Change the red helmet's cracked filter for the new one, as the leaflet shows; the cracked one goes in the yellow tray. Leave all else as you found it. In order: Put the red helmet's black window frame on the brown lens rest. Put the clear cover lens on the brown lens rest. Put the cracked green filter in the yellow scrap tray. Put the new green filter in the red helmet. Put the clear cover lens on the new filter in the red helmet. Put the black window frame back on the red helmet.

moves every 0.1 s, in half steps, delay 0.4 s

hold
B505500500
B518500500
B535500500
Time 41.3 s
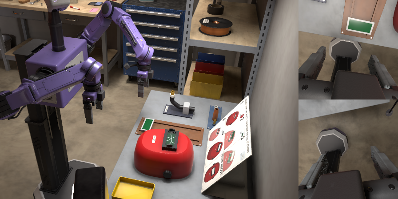C533 R446689502500600500477500403094e372655470 L496707581500600500476500403094e451621645

B546500500
B548500501
B541500501
B526500500
hold
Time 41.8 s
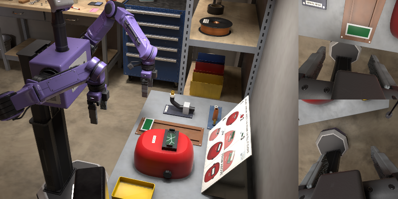C533 R454688500501600499477500403094e379655468 L504706579501600500476500403094e458621643

hold
hold
hold
hold
hold
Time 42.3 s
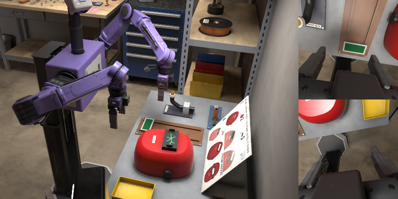C533 R470689496499600500477500403094e395655464 L520707575499600500476500403094e475621639

hold
hold
hold
hold
hold
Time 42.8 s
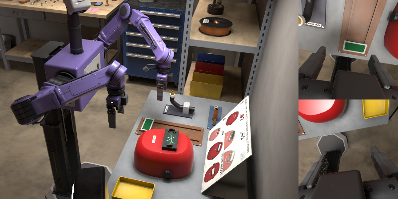C533 R470689497500600500477500403094e395655464 L520707575500600500476500403094e474621639

R523508503500484500494e518496499 L496502476492510491484
R541512506500468500500e538494500 L489504453485520483469
R554518509500456500500e556496500 L483506434481526475500
R558520510500454500500e554494502 L486508431480528474484
R562522508501454498500e552490505 L485506428478528473500
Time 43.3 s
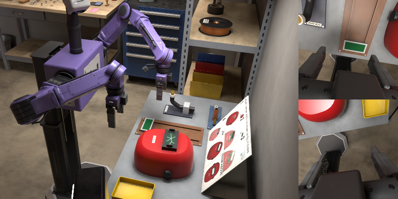C533 R470689497500600500477500403094e395655464 L520707575500600500476500403094e474621639

R562520508501454498500e552488508 L484504429477528474484
R561520510500454497500 L484504429477528474500
R560518511500454497500 L484504429477528474484
R560520511500452497500 L484504429478528473500
R558518510501456498500 L482504432478528476500
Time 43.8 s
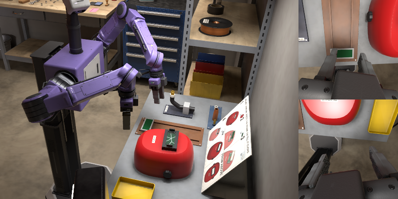C533 R481693499499600500509500400088e405653464 L516708561517597484457493410033e471620637

R541514506501468498500 L486502453484520482500e505504497
L493500477e534516519
Le554528535
Le560536540
Le563544539
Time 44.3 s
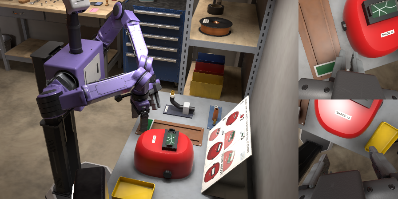C533 R494697501499600500542500409088e417651467 L513709546529589464437489423015e468618632

R510502500500494500500 L499500489497504495485e553540526
R529510505500478500500 L494502465490512487500e529526502
R548516507500464500500 L489504443483520479500e503508477
R557520509500456500500 L486506431478526476500
R559520508498454499500 L485508428478528473500
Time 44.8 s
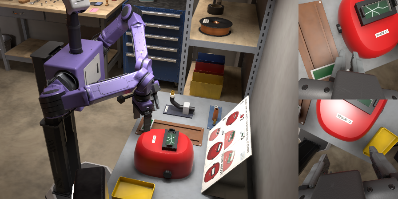C533 R496698501500600500546500411088e419651468 L512709544530587461435489425014e478624639

R559522508498454499500 L485508428478530473500e480498451
R561522510500454497500 L487510429478530473500e498514458
R560524511501454498500 L490514431478530476500e523538470
R560524511500454500500 L496518434480526477500e543558480
R559528508500454500500 L504522437482522481500e554572486
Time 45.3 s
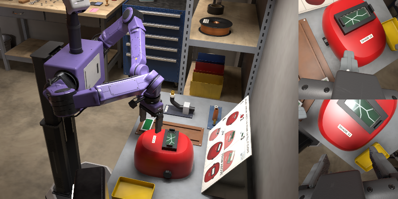C533 R506701503499600500569500428088e428651470 L510710531536576445422492438000e479627634

R557530509498452499500 L508520451487516485500e546566490
R555534507500452497500 L507512472e529542495
R548538507500456497500 L501504488e513520500
R538544507501466498500 Le504506501
R525542504501476498500 L500500500
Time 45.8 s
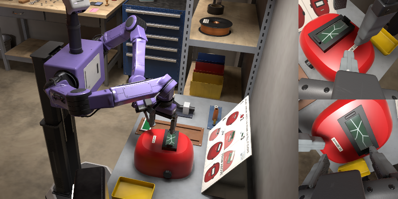C533 R519707505499600500590501456088e440654476 L509714516535560428411499455000e484635627

R513528503
hold
R500502500
hold
hold
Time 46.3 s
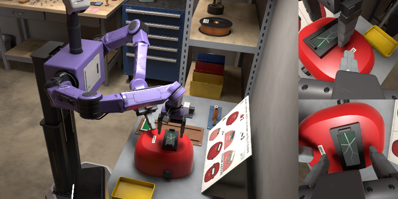C533 R528716506499600500598501482088e448660480 L510715514535558426410500457000e487640627

R501516498500498500500 L503512490
R504532495500496500500 L509524479
R504542495e507524498 L507532478
R504538495 L507528485498502499500
R501528498 L502520494
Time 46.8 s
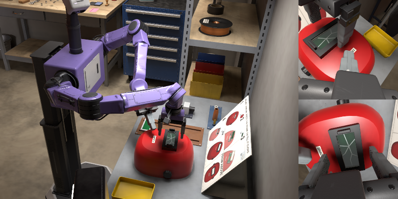C533 R529717506500600500599500483088e449661480 L510715513535558426410500457000e487641626

R499516502 L501512498
R499510502 L499506502
R499506502 L499506502
R500504500
hold
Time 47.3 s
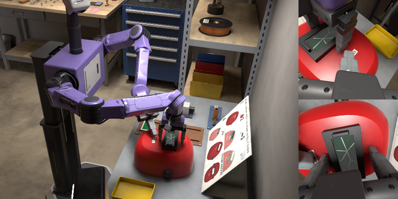C533 R529724505500600501599500485088e449665480 L511721510534557426409500458000e489646624

hold
R500504500500500500465
hold
hold
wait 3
R502504501500500500500
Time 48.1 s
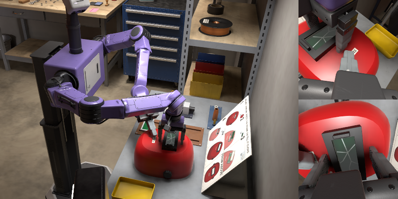C533 R529725505500600500599500485088e449665479 L511722510535557425409500458000e490647624

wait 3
R502500501 L501502498
R500496500 L501504498
R500488500
R502480501
R502468501 L499504502
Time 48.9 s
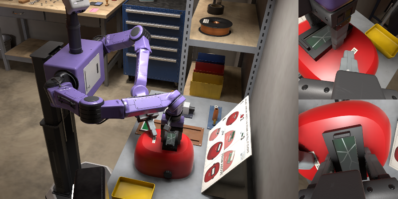C533 R529725505500600500599500485064e449665480 L511722510535557425409500458000e490647624

R500468500
R500476500
hold
hold
hold
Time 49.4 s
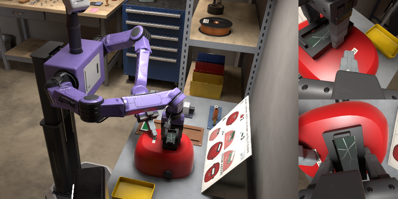C533 R529721506500600500599500485064e449664480 L511722510535557425409500458000e490648624

R509486527 L493474528e493466522
R519474560e529490531 L490448558502498501500
R529470596500502500500e546486551 L491432592505494504500
R533478620500504500500e555488566 L494444615509490507500
R537490631500506500500e558490578 L500460627513488510500
R539500632e558494586 L503472629516486512514
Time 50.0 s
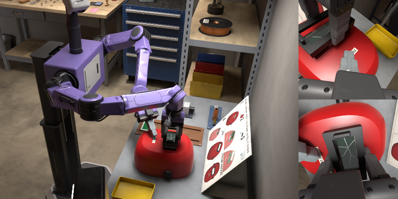C533 R529718506500600500599500485064e449662480 L511721511534557425409500458000e490647624

R538516626501504498500e555502589 L505480631516484512506
R535532624501506498500e551512591 L506482632516484512509
R532558611e545530586 L507484635515484510500e421436568
R528580598500506497500e539544576 L507482635515484510517e441458586
R522604573500506497500e530556559 L505482633515484510500e471490615
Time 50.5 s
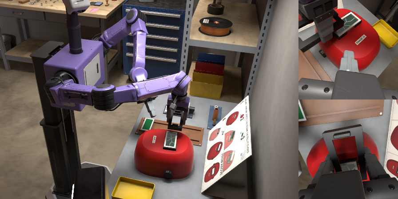C533 R538715534499600500598501482064e463659499 L510709538536564433413498451011e480625645

R515618552e523562546 L505484633516484512517e485512630
R510614533501504498500 L505486633516484512500e484526635
R507594521 L504486635516486512517e481542638
R503558510 L501484632517486511500e486568644
R500528503 L501484632517486511517e489594647
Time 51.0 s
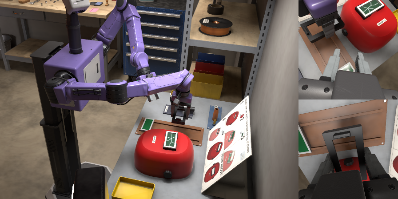C533 R543727554500600500598500478064e470666514 L511705564539573443419498442035e469617660

L503484632517484511500e487612637
L505486631516486512500e480620619
L504488615514486511500e480614594
L501490592513490510500e484596566
L501494557e490560535
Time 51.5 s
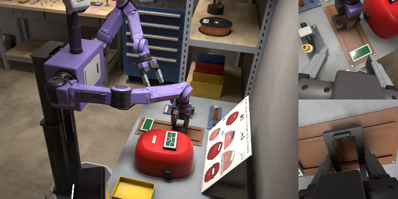C533 R545745559500600500597500476064e473675518 L512702593538581456426498433086e466628692

L501498528506496502500e495528516
L499500507
hold
hold
R498514499
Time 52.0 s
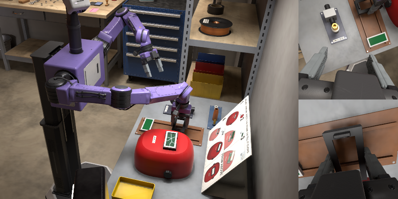C533 R545745559500600500597500476064e473675518 L513699616535587466432499427086e462652713

R498528496
R499536494
R501532496500498500500
R500526497
R498518499500500500516
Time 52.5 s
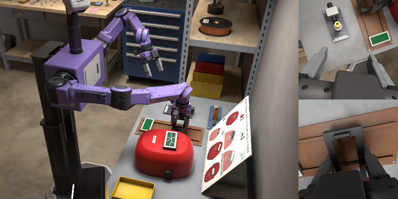C533 R545747559500600500597500476064e473676518 L512699617536588468433500426086e462652713

hold
R500502500
hold
hold
R500500500
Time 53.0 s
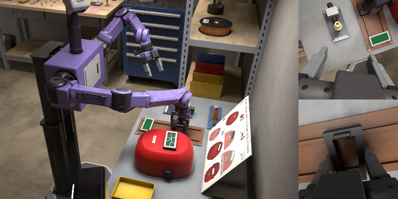C533 R545753558500600500597500477078e473679519 L512699617536588468433500426086e462652713

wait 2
R500480500
R498458499500500500486
R499424492500498500500
R494402485e493450477
R493382474500496500500e489444469
R488378463499496502500e481444462
R483384446499494502500
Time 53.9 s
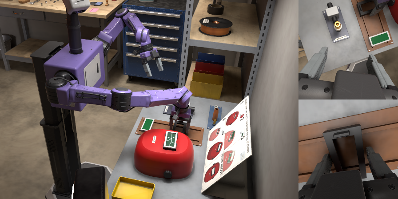C533 R545749558500600500597500476066e472675518 L513699617535588468433500426086e462652713

R477398426
R471420404500496500500
R466444387502496501500e452474415
R463470375502496501500e446488410
R461488371500496503500e445502414
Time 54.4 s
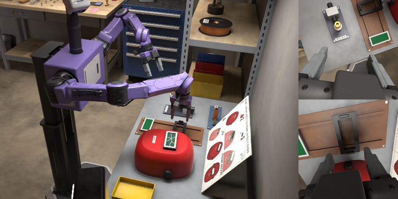C533 R543724551500600500598500480066e468663508 L512699617536588467433500426086e462652713

R461500368499496502500e444506418
R462504374499494502500e445512427
R467510390
R472514412 L500500500
R483512446
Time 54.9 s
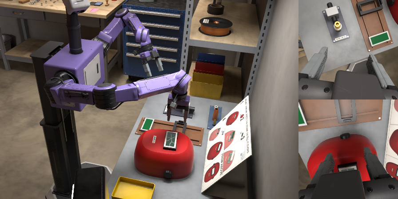C533 R536714528501600501598500482066e459659493 L512699617535588467433500426086e462652713

hold
hold
R500500500
hold
hold
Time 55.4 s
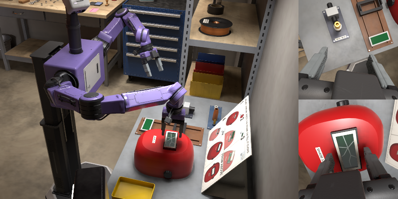C533 R529716506500600501599500485066e449661480 L512699617536588468433500426086e462652713

R500512500
R500522500
R500528500
R500526500
R500520500
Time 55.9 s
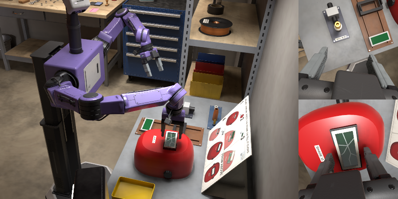C533 R529717505500600500599500485066e449662480 L513699617536588468433500426086e462652713

R500514500
R500508500
hold
hold
R500500500500500500478
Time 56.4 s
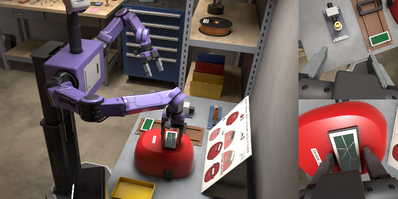C533 R529722505500600500599500485066e449663480 L513699617536588468433500426086e462652713

hold
hold
hold
hold
R500500500500500500492
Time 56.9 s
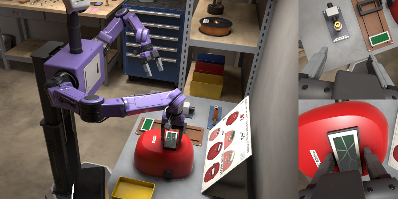C533 R529723505500600500599500485051e449664480 L513699617536588468433500426086e462652713

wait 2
R500480500
R499462507e500492503
R495454539
R491462577500502500500
R488474610
R486486629500504500500
R485496636500504500500e534482544
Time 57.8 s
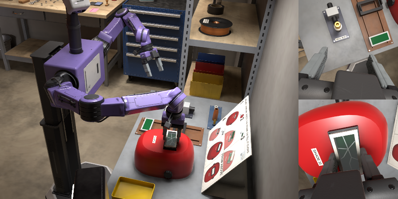C533 R529719506500600500599500485050e449662480 L513699617535588468433500426086e462652713

R485502636502504501500e537486550
R485514633502504501500e539494554
R486528629502504501500e541498558
R486554619500504500500e541514555
R488580603501504498500
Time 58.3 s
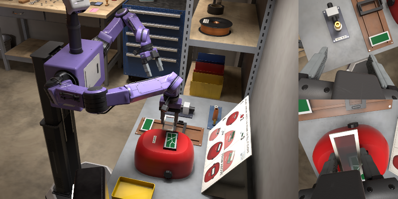C533 R527714528500600500598500482050e454657487 L513699617536588468433500426086e462652713

R492604578501504498500
R494618553501504498500e529552531
R497612533e522558520
R497594520501502498500
R499558512
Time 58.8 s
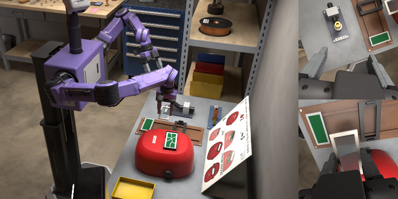C533 R524723555500600499598500479050e463658499 L513699617536588468433500426086e462652713

R499528504
R500506500
hold
hold
hold
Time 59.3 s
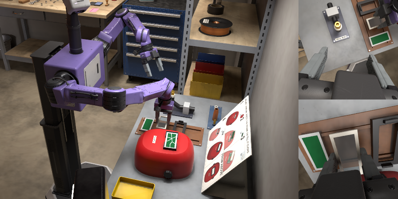C533 R523745564500600500597500477050e467668504 L513699617536588468433500426086e462652713

hold
R500514500
R500528500
R500536500
R500532500
R500524500
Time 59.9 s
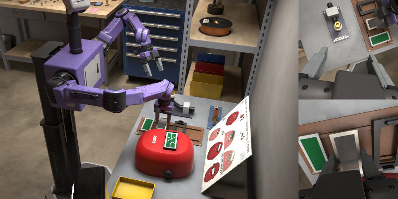C533 R523745564500600500597500477050e468669504 L513699617536588468433500426086e462652713

R499518502500500500516
R499510502
hold
hold
hold
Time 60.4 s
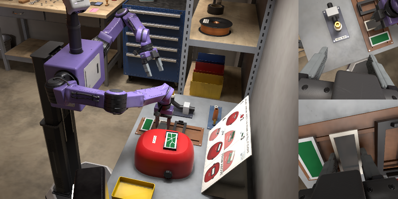C533 R523752564500600500597500477050e468672505 L513699617536588468433500426086e462652713

hold
R500480500
R500458497e497480495
R501428493e491468488
R501410486500498500500e485460480
R503394477e482450481
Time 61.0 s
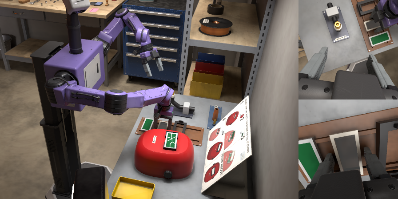C533 R523753564500600500597500477066e468672505 L513699617536588468433500426086e462652713

R503386470500496500500e479448478
R504390455
R508398438499496502500
R510418416499496502500
R510436399e466486453
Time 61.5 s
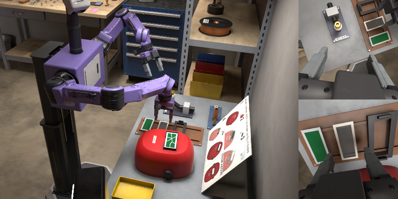C533 R523733560501600500598499478066e465663501 L513699617535588468433500426086e462652713

R512462387502496501500
R512480380502496501500
R512494377499496502500
R512498377497496500500
R512502380e471518462
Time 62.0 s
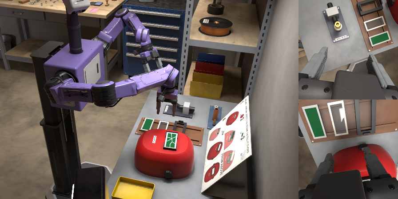C533 R525716545500600500598500481066e459656495 L513699617536588467433500426086e462652713

R511506385500496500500e476524466
R510512399e481526472
R509516421
R504514452
hold
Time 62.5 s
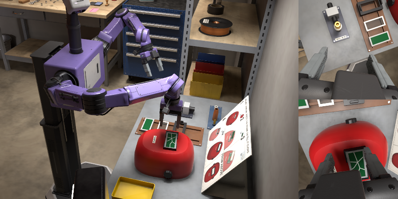C533 R528715518500600500599500484066e452658484 L512699617536588467433500426086e462652713

hold
hold
hold
R500514500
R500528500
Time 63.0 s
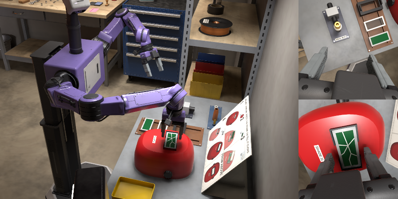C533 R529717505500600501599500485066e449662480 L513699617536588468433500426086e462652713

R500536500
R501532498
R502524501
R500516500
hold
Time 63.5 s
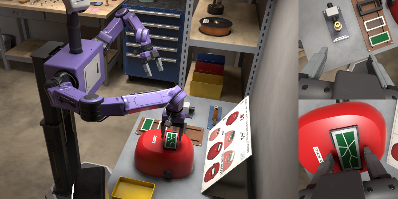C533 R529720505500600500599500485066e449663480 L513699617536588468433500426086e462652713

R500504500
hold
R500500500500500500478
hold
hold
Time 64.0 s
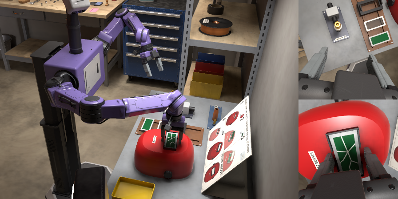C533 R529724505500600500599500485066e449665480 L513699617536588468433500426086e462652713

hold
hold
R500498500500500500491
hold
hold
hold
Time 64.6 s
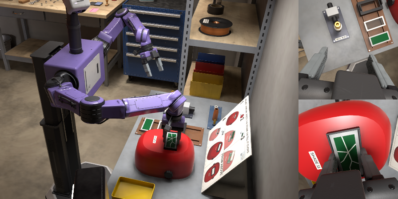C533 R529724505500600500599500485050e449665480 L513699617536588468433500426086e462652713

R499480502
R497462498500502500500
R487450485498516499500
R473454469500530500500e472480481
R461466452500540500500e458486470
R455478444502544501500e450490466
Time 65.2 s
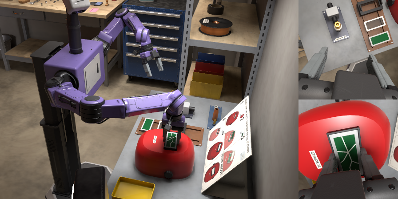C533 R529723505500600500599500485050e449665480 L513699617535588468433500426086e462652713

R451490439499546502500e447494467
R451494439499546502500
R450498438499546502500
R451498439502546501500
R450500438502546501500
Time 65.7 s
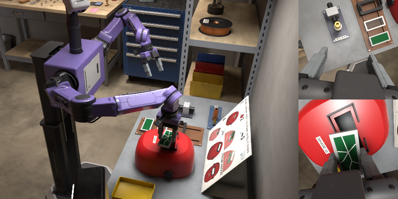C533 R522715496500600500591500458050e440660474 L512699617535588468433500426086e462652713

R451500436500544500500
R451500436499544502500
R451502439499544502500
R452506442499546502500e452518480
R452514442500546500500
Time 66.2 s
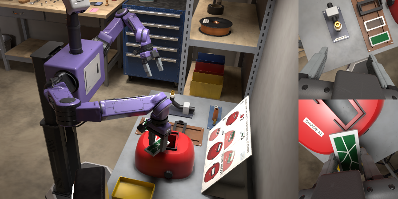C533 R511715482500600500570500429050e428660467 L513699617535588468433500426086e462652713

R454524441500546500500
R458532444500544500500
R460544451502544501500
R465552457500544500500
R471562465500546500500
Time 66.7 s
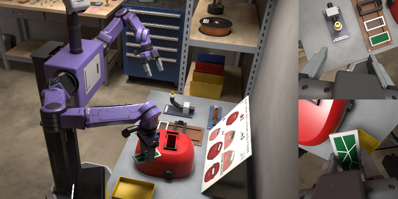C533 R501716470500600500545500411050e418663464 L513699617536588467433500426086e462652713

R477568472499546502500
R482572478499546502500
R485574483500544500500
R488572486500544500500
R490566490500540500500
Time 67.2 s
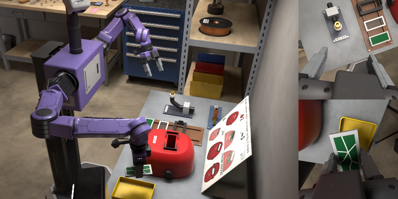C533 R493727460500600500512500401050e410668461 L513699617536588468433500426086e462652713

R493544492500526500500
hold
hold
hold
hold
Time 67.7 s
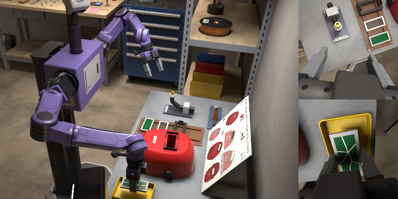C533 R490743456499600500479500402050e408671461 L513699617536588468433500426086e462652713

hold
R499520502
R498538503
R495550503
R496544502
R497534500
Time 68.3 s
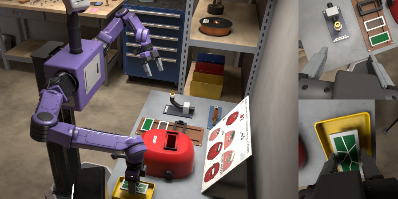C533 R490744456500600500476500403050e408671461 L513699617536588468433500426086e462652713

R500524500498500499514
R500512500498500499508
hold
hold
R500500500
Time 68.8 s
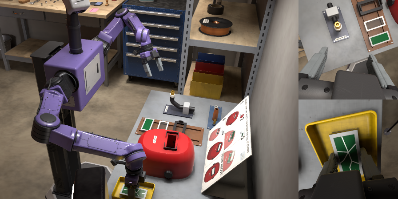C533 R490754456500600500476500403051e410673461 L513699617536588468433500426086e462652713

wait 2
R500480500
R500458503500498500500e488498499
R501426508500490500500e478496498
R500404516502480501508
R503386525502468501500
R505378532500462500500
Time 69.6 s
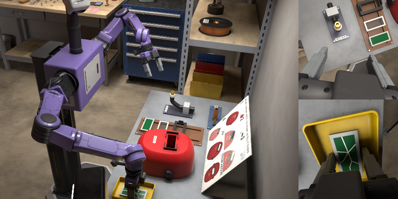C533 R490753456500600500476500403058e409673461 L513699617536588468433500426086e462652713

R506382548500460500500
R508390565500460500500
R509410589500460503500
R512432608500460503500
R514460622500460503500e537474508
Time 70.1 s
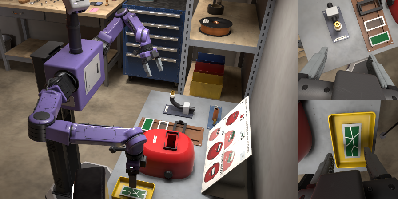C533 R490731461501600500495500400066e406669461 L513699617536588468433500426086e462652713

R514480628500460500500
R515494631502460501500
R516498632502460501500
R515500634502458501500
R515500634501458498500e567474527
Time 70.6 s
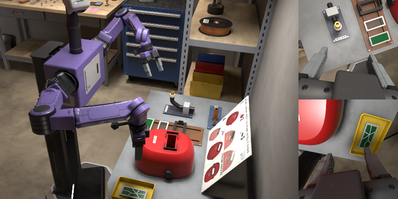C533 R493715482500600499525499403066e412663462 L513699617536588468433500426086e462652713

R515500634501460498500e571478533
R515500634503460500500e576478539
R516502632502460501500e580476547
R516500632503460500500e582478554
R515502634501460498500e583484560
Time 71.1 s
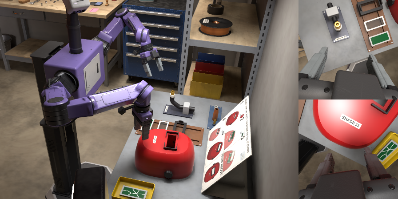C533 R496714508500600499551499414066e423657466 L513699617536588468433500426086e462652713

R515504634501460498500e582488567
R515520631503460500500e581500571
R515538624503460500500e579512572
R513564609503460500500e574532565
R511586590501460498500e565548556
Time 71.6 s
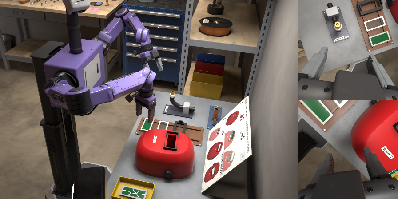C533 R499714539500600499576500435066e444652480 L513699617536588468433500426086e462652713

R507606569501460498500e555564546
R506616548501462498500e543570533
R504608531501472498500e532568525
R502590520e520554516
R501556511
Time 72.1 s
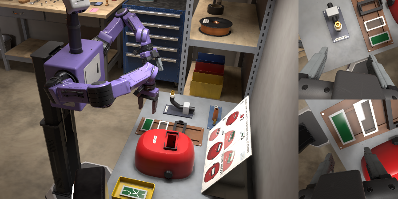C533 R502724562500600500591500459066e457656492 L513699617536588468433500426086e462652713

R501528506
hold
hold
hold
R500512497
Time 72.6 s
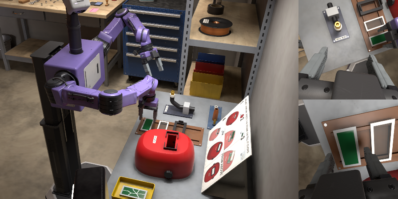C533 R503745569500600500597500476066e464668498 L513699617536588468433500426086e462652713

R501524496500498500500
R501532496
R501530496
R500522497
R498516499
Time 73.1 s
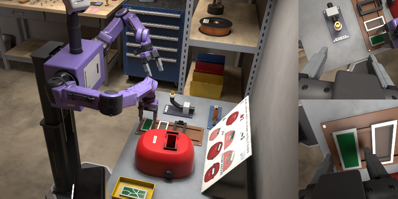C533 R503747569500600500597500476066e465669498 L513699617536588468433500426086e462652713

hold
hold
hold
R500500500500500500477
hold
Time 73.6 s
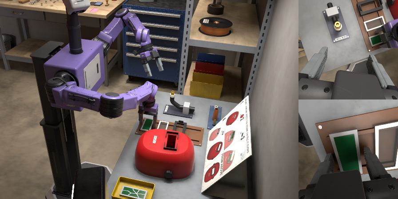C533 R503752569500600500597500477066e465672498 L513699617536588468433500426086e462652713

hold
hold
R500500500500500500492
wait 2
R500480500e497494495
R501456498e495484493
R503422492e489462489
R505400484e482448484
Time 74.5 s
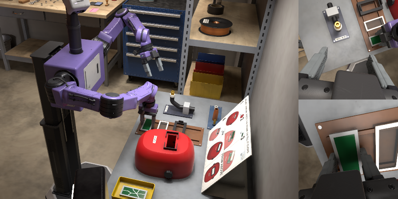C533 R503752569500600500597500477050e465672498 L513699617536588468433500426086e462652713

R510382475498498499500e476438482
R516376464497498498500e470438477
R523382444495496496500e467446474
R532398423495496496500
R542424401495496493500
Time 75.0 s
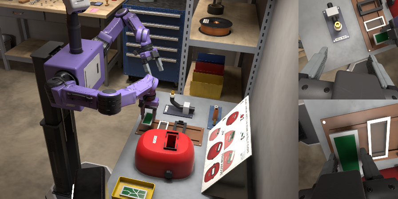C533 R504739567501600500597499477050e463667496 L513699617536588468433500426086e462652713

R549448386495496493500
R552474375495496493500e463510453
R554488372495496493500e468522457
R554498372495496493500e472530461
R553500374495494493500
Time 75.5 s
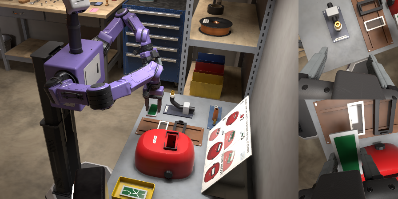C533 R511716549505600497598495480050e454656487 L513699617536588467433500426086e462652713

R551502373493494492500
R549506376493496492500
R544514392
R535518416495498496500e497526490
R522516449e499520494
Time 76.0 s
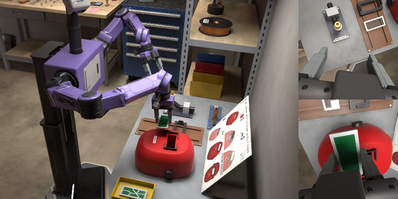C533 R522714524509599495598490484050e448660480 L513699617536588468433500426086e462652713

hold
hold
hold
hold
hold
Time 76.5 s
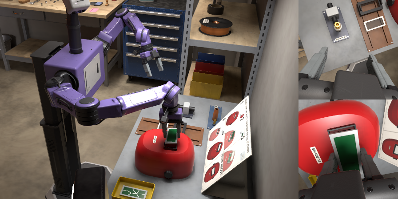C533 R530717504512599492598487486050e446665477 L513699617535588468433500426086e462652713

R500508500
R499514502
R499518502
R499516502
R500512503
R501508506503500500500
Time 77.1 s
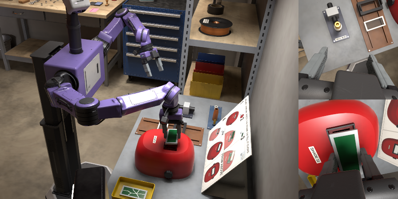C533 R530718505512599491598487486050e446665477 L513699617536588468433500426086e462652713

R501504506508500499500
R498504503512500497500
R496504502511500499500
R493504502508500503500
R496504502505500516500
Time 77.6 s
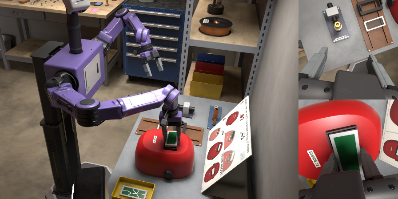C533 R530721505512599492598487486050e446666477 L513699617536588468433500426086e462652713

R497506500505500526500
R499510502503500522500
R500510500
R500510500
R500508500
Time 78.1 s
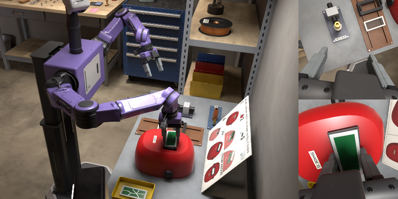C533 R529722506510599499598490485050e446667476 L512699617536588468433500426086e462652713

hold
hold
hold
hold
R500502500500500500516
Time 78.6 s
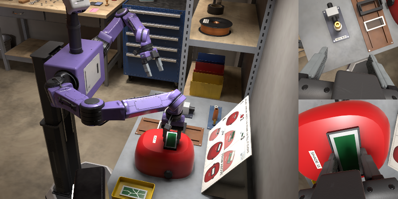C533 R529724506500600500599500485050e450667479 L512699617536588468433500426086e462652713

hold
hold
hold
R498496499
R498480499
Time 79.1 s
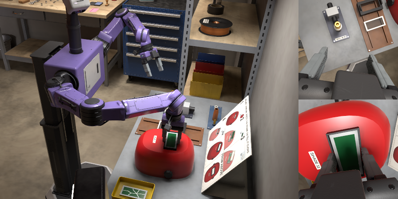C533 R530724506500600500599500485066e450667479 L513699617536588468433500426086e462652713

R499460504e500488503
R497448530500502500500e505482509
R493450561
R490464591500504500500
R488478610
R486490619502504501500e529482535
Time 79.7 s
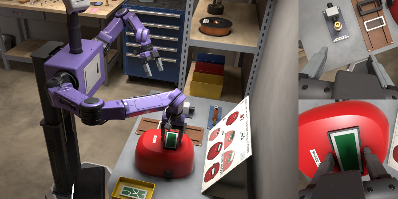C533 R529722506500600500599500485066e449666479 L513699617536588468433500426086e462652713

R486498621e532486540
R486504621502504501500e534490544
R486512619e534492547
R487528614500504500500e538498552
R487546607e536510548
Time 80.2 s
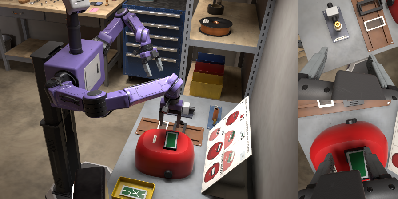C533 R527714525500600500598500483066e453661485 L513699617536588468433500426086e462652713

R489570593500504500500e534526544
R491588574e530538536
R494604553501504498500e526548528
R496610538501504498500e521552522
R496600525e515550514
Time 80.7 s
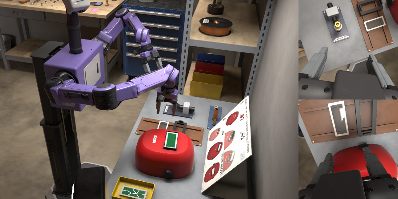C533 R524719550500600500598500480066e461660495 L512699617536588468433500426086e462652713

R498582516
R498550509
hold
R500504500
hold
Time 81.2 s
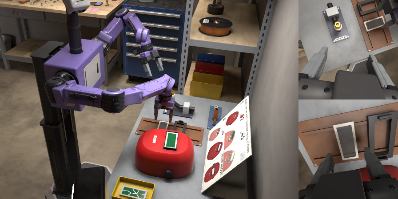C533 R523740563500600500597500477066e467669502 L513699617536588468433500426086e462652713

hold
R501512498
R503524500
R501530498
R500526500
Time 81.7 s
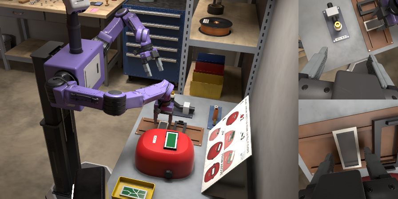C533 R523746564500600500597500477066e467672503 L512699617536588468433500426086e462652713

R500520500
R500514500
R500508500
hold
hold
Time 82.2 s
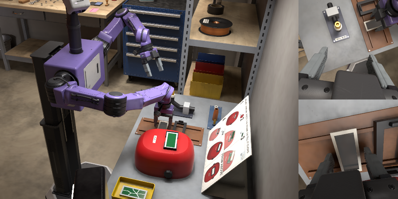C533 R523751564500600500597500477066e468675504 L513699617536588468433500426086e462652713

R500500500500500500477
hold
hold
hold
hold
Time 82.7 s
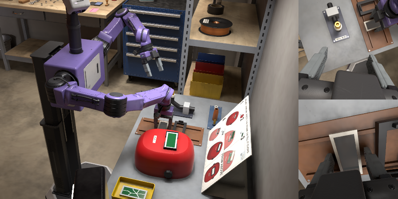C533 R523752564500600500597500477065e468675504 L513699617536588468433500426086e462652713

R500498500500500500492
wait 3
R500482500
R498458499e498482496
R501430493e493468489
R500410484e488458483
R503394477498498499500e483452479
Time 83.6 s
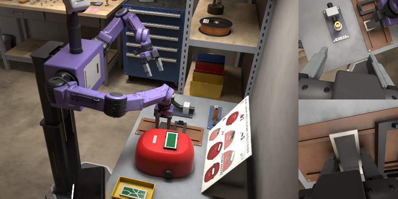C533 R523752564500600500597500477050e468675504 L513699617536588468433500426086e462652713

R505386468
R506390454495496496500
R508400438495496496500
R510418416495496493500e465466457
R510438399495496493500e461480449
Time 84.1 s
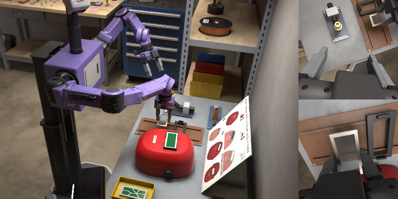C533 R524732560501600500598498478050e465666500 L513699617536588468433500426086e462652713

R512462387495496493500e459494445
R514478381495496493500e461504446
R514492379494496495500e459512448
R515498377495496493500e458514450
R514504379495496493500e462518455
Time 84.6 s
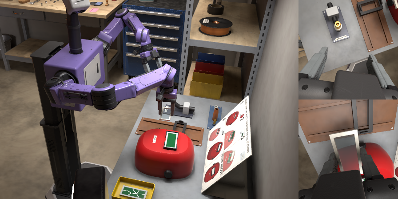C533 R526715542506600496598493481050e457658491 L513699617536588467433500426086e462652713

R513506383495496493500e464520459
R509514401494498495500e472524468
R508518422e477518477
R504516455
hold
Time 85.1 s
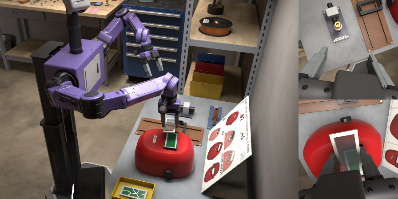C533 R529715518510599494598489484050e450661482 L513699617536588467433500426086e462652713

hold
hold
R500500500
hold
R500508500
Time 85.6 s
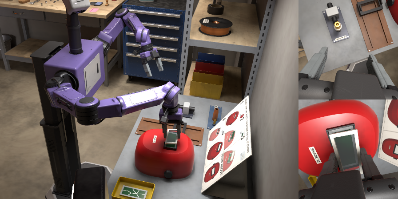C533 R530717505512599492598487485050e446664477 L513699617535588468433500426086e462652713

R499514502
R499518502
R500516500
R500510503501500498500
R501506506504500498500
R501504506508500499500
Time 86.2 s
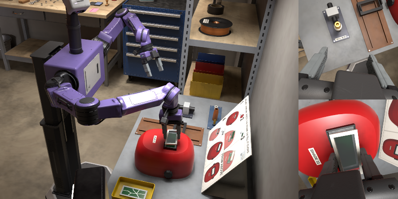C533 R530719505512599491598487485050e446665477 L513699617536588468433500426086e462652713

R498504503511500499500
R496504502510500500500
R496504502508500503500
R496504502505500516500
R496506502505500526500
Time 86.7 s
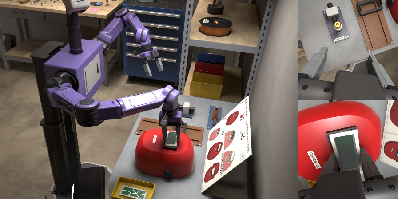C533 R530721506513599494598487485050e446666476 L513699617536588468433500426086e462652713

R499506502503500522500
hold
R500502500500500503500
hold
hold
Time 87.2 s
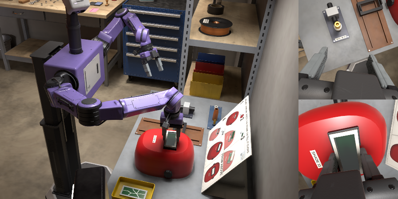C533 R529722506503600500599497484050e447666478 L512699617536588468433500426086e462652713

hold
R500500500500500500516
hold
hold
hold
R500496500
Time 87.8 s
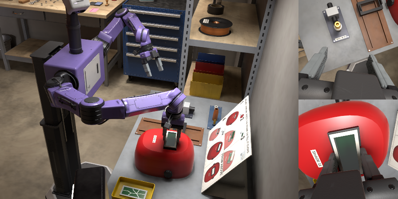C533 R529722506500600500599500484050e449666480 L512699617536588468433500426086e462652713

R500480500
R502464507500500500514e503490505
R509456535e518484519
R520460569500502500500e530480536
R529474599500504500500e547482554
R534486615e551484565
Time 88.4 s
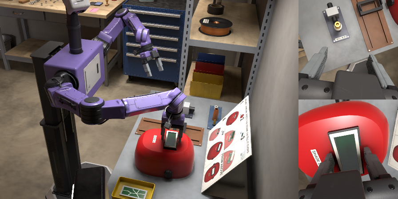C533 R529722506500600500599500484066e449666480 L513699617536588468433500426086e462652713

R536496622500504500500e558494576
R536502622500504500500
R535516621500504500500
R534532616501504498500
R530558605501504498500e542528579
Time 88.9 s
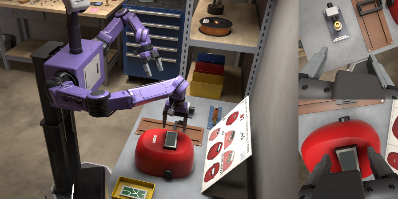C533 R534714521500600500599500483080e456662488 L512699617536588468433500426086e462652713

R527580589501504498500e535546568
R520600569500504500500e525556555
R516610548501504498500e521556544
R509604530501504498500e514550531
R505588519e506544518
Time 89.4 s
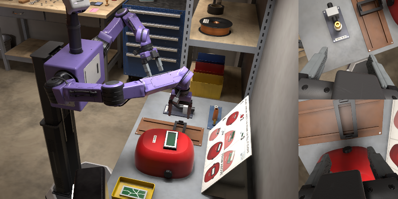C533 R542721549499600500598500480080e469665510 L513699617536588468433500426086e462652713

R503554510
hold
hold
hold
R501516498
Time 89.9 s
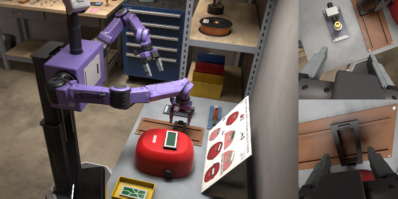C533 R545742558499600500597501477080e472676517 L513699617536588468433500426086e462652713

R502532497
R501540498
R501536498
R500528500
R500520500
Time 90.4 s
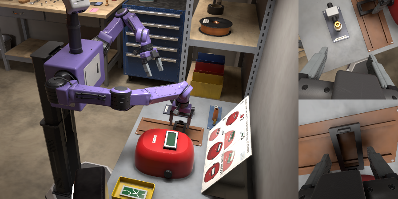C533 R545745559500600500597500477080e473677518 L512699617536588468433500426086e462652713

hold
R500504500
hold
R500500500500502500473
hold
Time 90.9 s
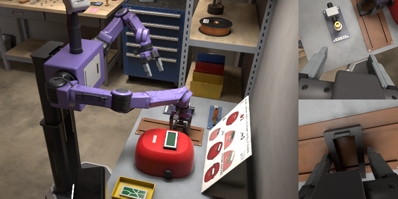C533 R545752558500600500597500477080e473680519 L513699617536588468433500426086e462652713

hold
hold
hold
hold
R500480500
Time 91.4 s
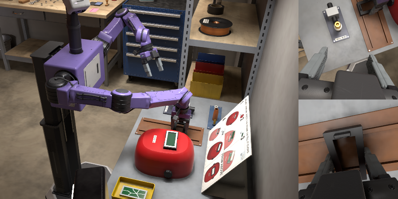C533 R545752558500600500597500476064e473680519 L513699617536588468433500426086e462652713

R498458499
R496426492e498468480
R494402485
R493386474498498499500
R488380463495496496500
R483386444494494495500e475440447
R475398427494494495500
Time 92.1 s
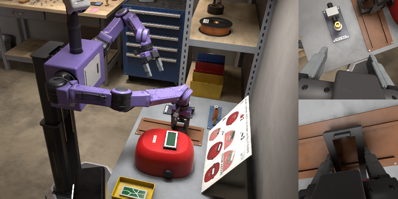C533 R545744558500600500597500476064e472675516 L513699617535588468433500426086e462651713

R470422405497494495500
R465444389497494495500
R462470379497494495500e443486407
R460486375494494495500e441502410
R459498374494496495500
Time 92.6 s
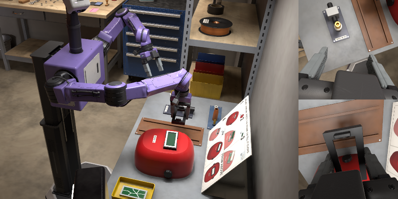C533 R542722549504600497598496479064e468664507 L513699617535588467433500426086e462652713

R461506378494496495500
R465514392495496496500
R471518417
R484514449
hold
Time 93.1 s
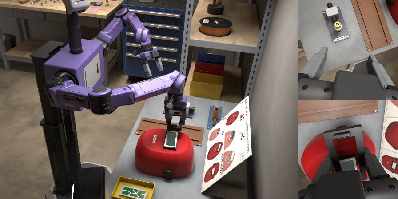C533 R533714521509599494598490484064e452661483 L513699617535588467433500426086e462652713

hold
R500500500
hold
R498500499
R500508500e501510498
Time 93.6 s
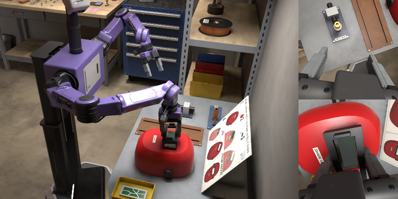C533 R529717507511599493598488486064e446662477 L512699617536588468433500426086e462652713

R500514500e500512497
R500520500e500512497
R500518500e500510497
R500512497
R499508494501500498500
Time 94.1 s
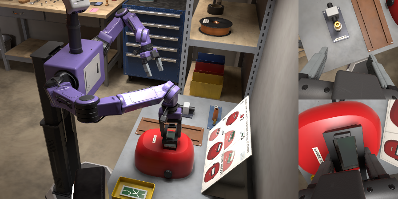C533 R529717507511599493598488485064e446663477 L512699617536588468433500426086e462652713

R499506494507500498500
R501506496511500499500
R502504497
R505502497506500502500
R505504497503500512500
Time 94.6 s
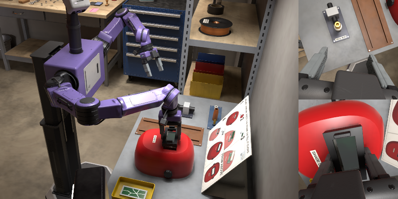C533 R529721506511599493598488485064e446665477 L513699617536588468433500426086e462652713

R504508498503500522500
R502512501504500521500
R502512501
R500512500
R500512500
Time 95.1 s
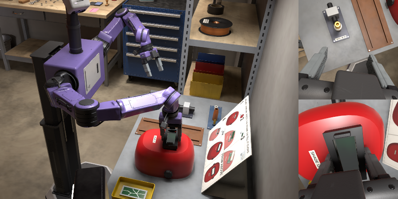C533 R530722506507600499599493485064e448666478 L512699617536588468433500426086e462652713

R500512500
R500510500
R500510500
hold
hold
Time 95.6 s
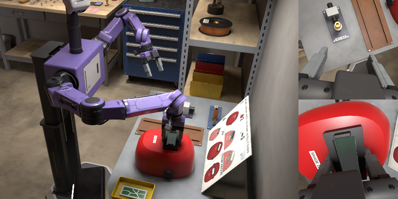C533 R530724506500600500599500485064e450666480 L512699617536588468433500426086e462652713

R500504500
R500500500
R500498500
hold
hold
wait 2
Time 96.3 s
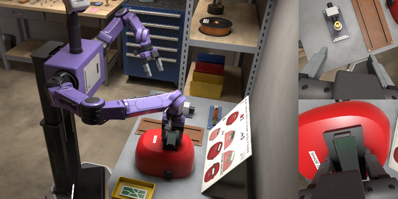C533 R530724506500600500599500485064e450666480 L512699617536588468433500426086e462652713

hold
R500496500
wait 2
R500496500500500500522
hold
R499498502
hold
R500492500
R500474500
R495446496e493482499
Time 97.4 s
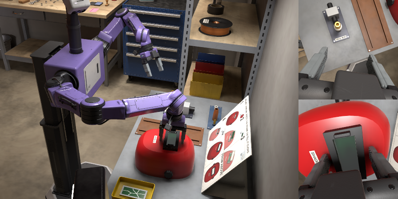C533 R530724506500600500599500485086e450666480 L512699617536588468433500426086e462652713

R486418492e484472495
R467408477e468466483
R442416457e441468464
R426436445e429478455
R425456444e428490456
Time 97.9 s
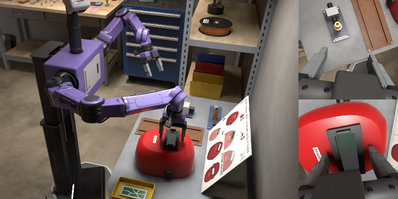C533 R529716505500600501599500485086e449663480 L513699617535588468433500426086e462652713

R442472457
R467488477
hold
hold
hold
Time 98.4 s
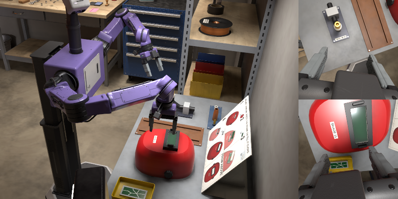C533 R517703496501600501599499485086e438659473 L512699617536588468433500426086e462652713

hold
hold
hold
R498500499
hold
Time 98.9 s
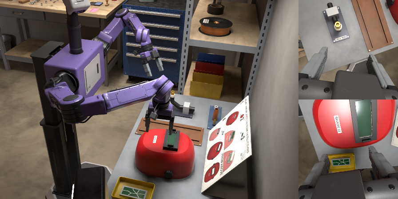C533 R514702494500600500599500485086e434659471 L513699617535588468433500426086e462652713

hold
hold
R500500500
hold
hold
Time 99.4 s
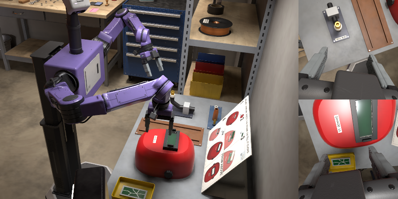C533 R514702494500600500599500485086e434659471 L513699617536588468433500426086e462652713

hold
hold
hold
hold
hold
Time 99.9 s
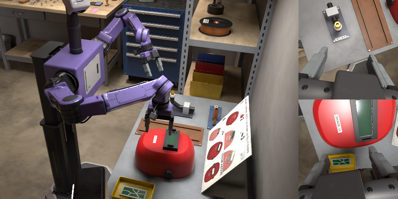C533 R514702494500600501599500485086e434659471 L513699617536588468433500426086e462652713

done
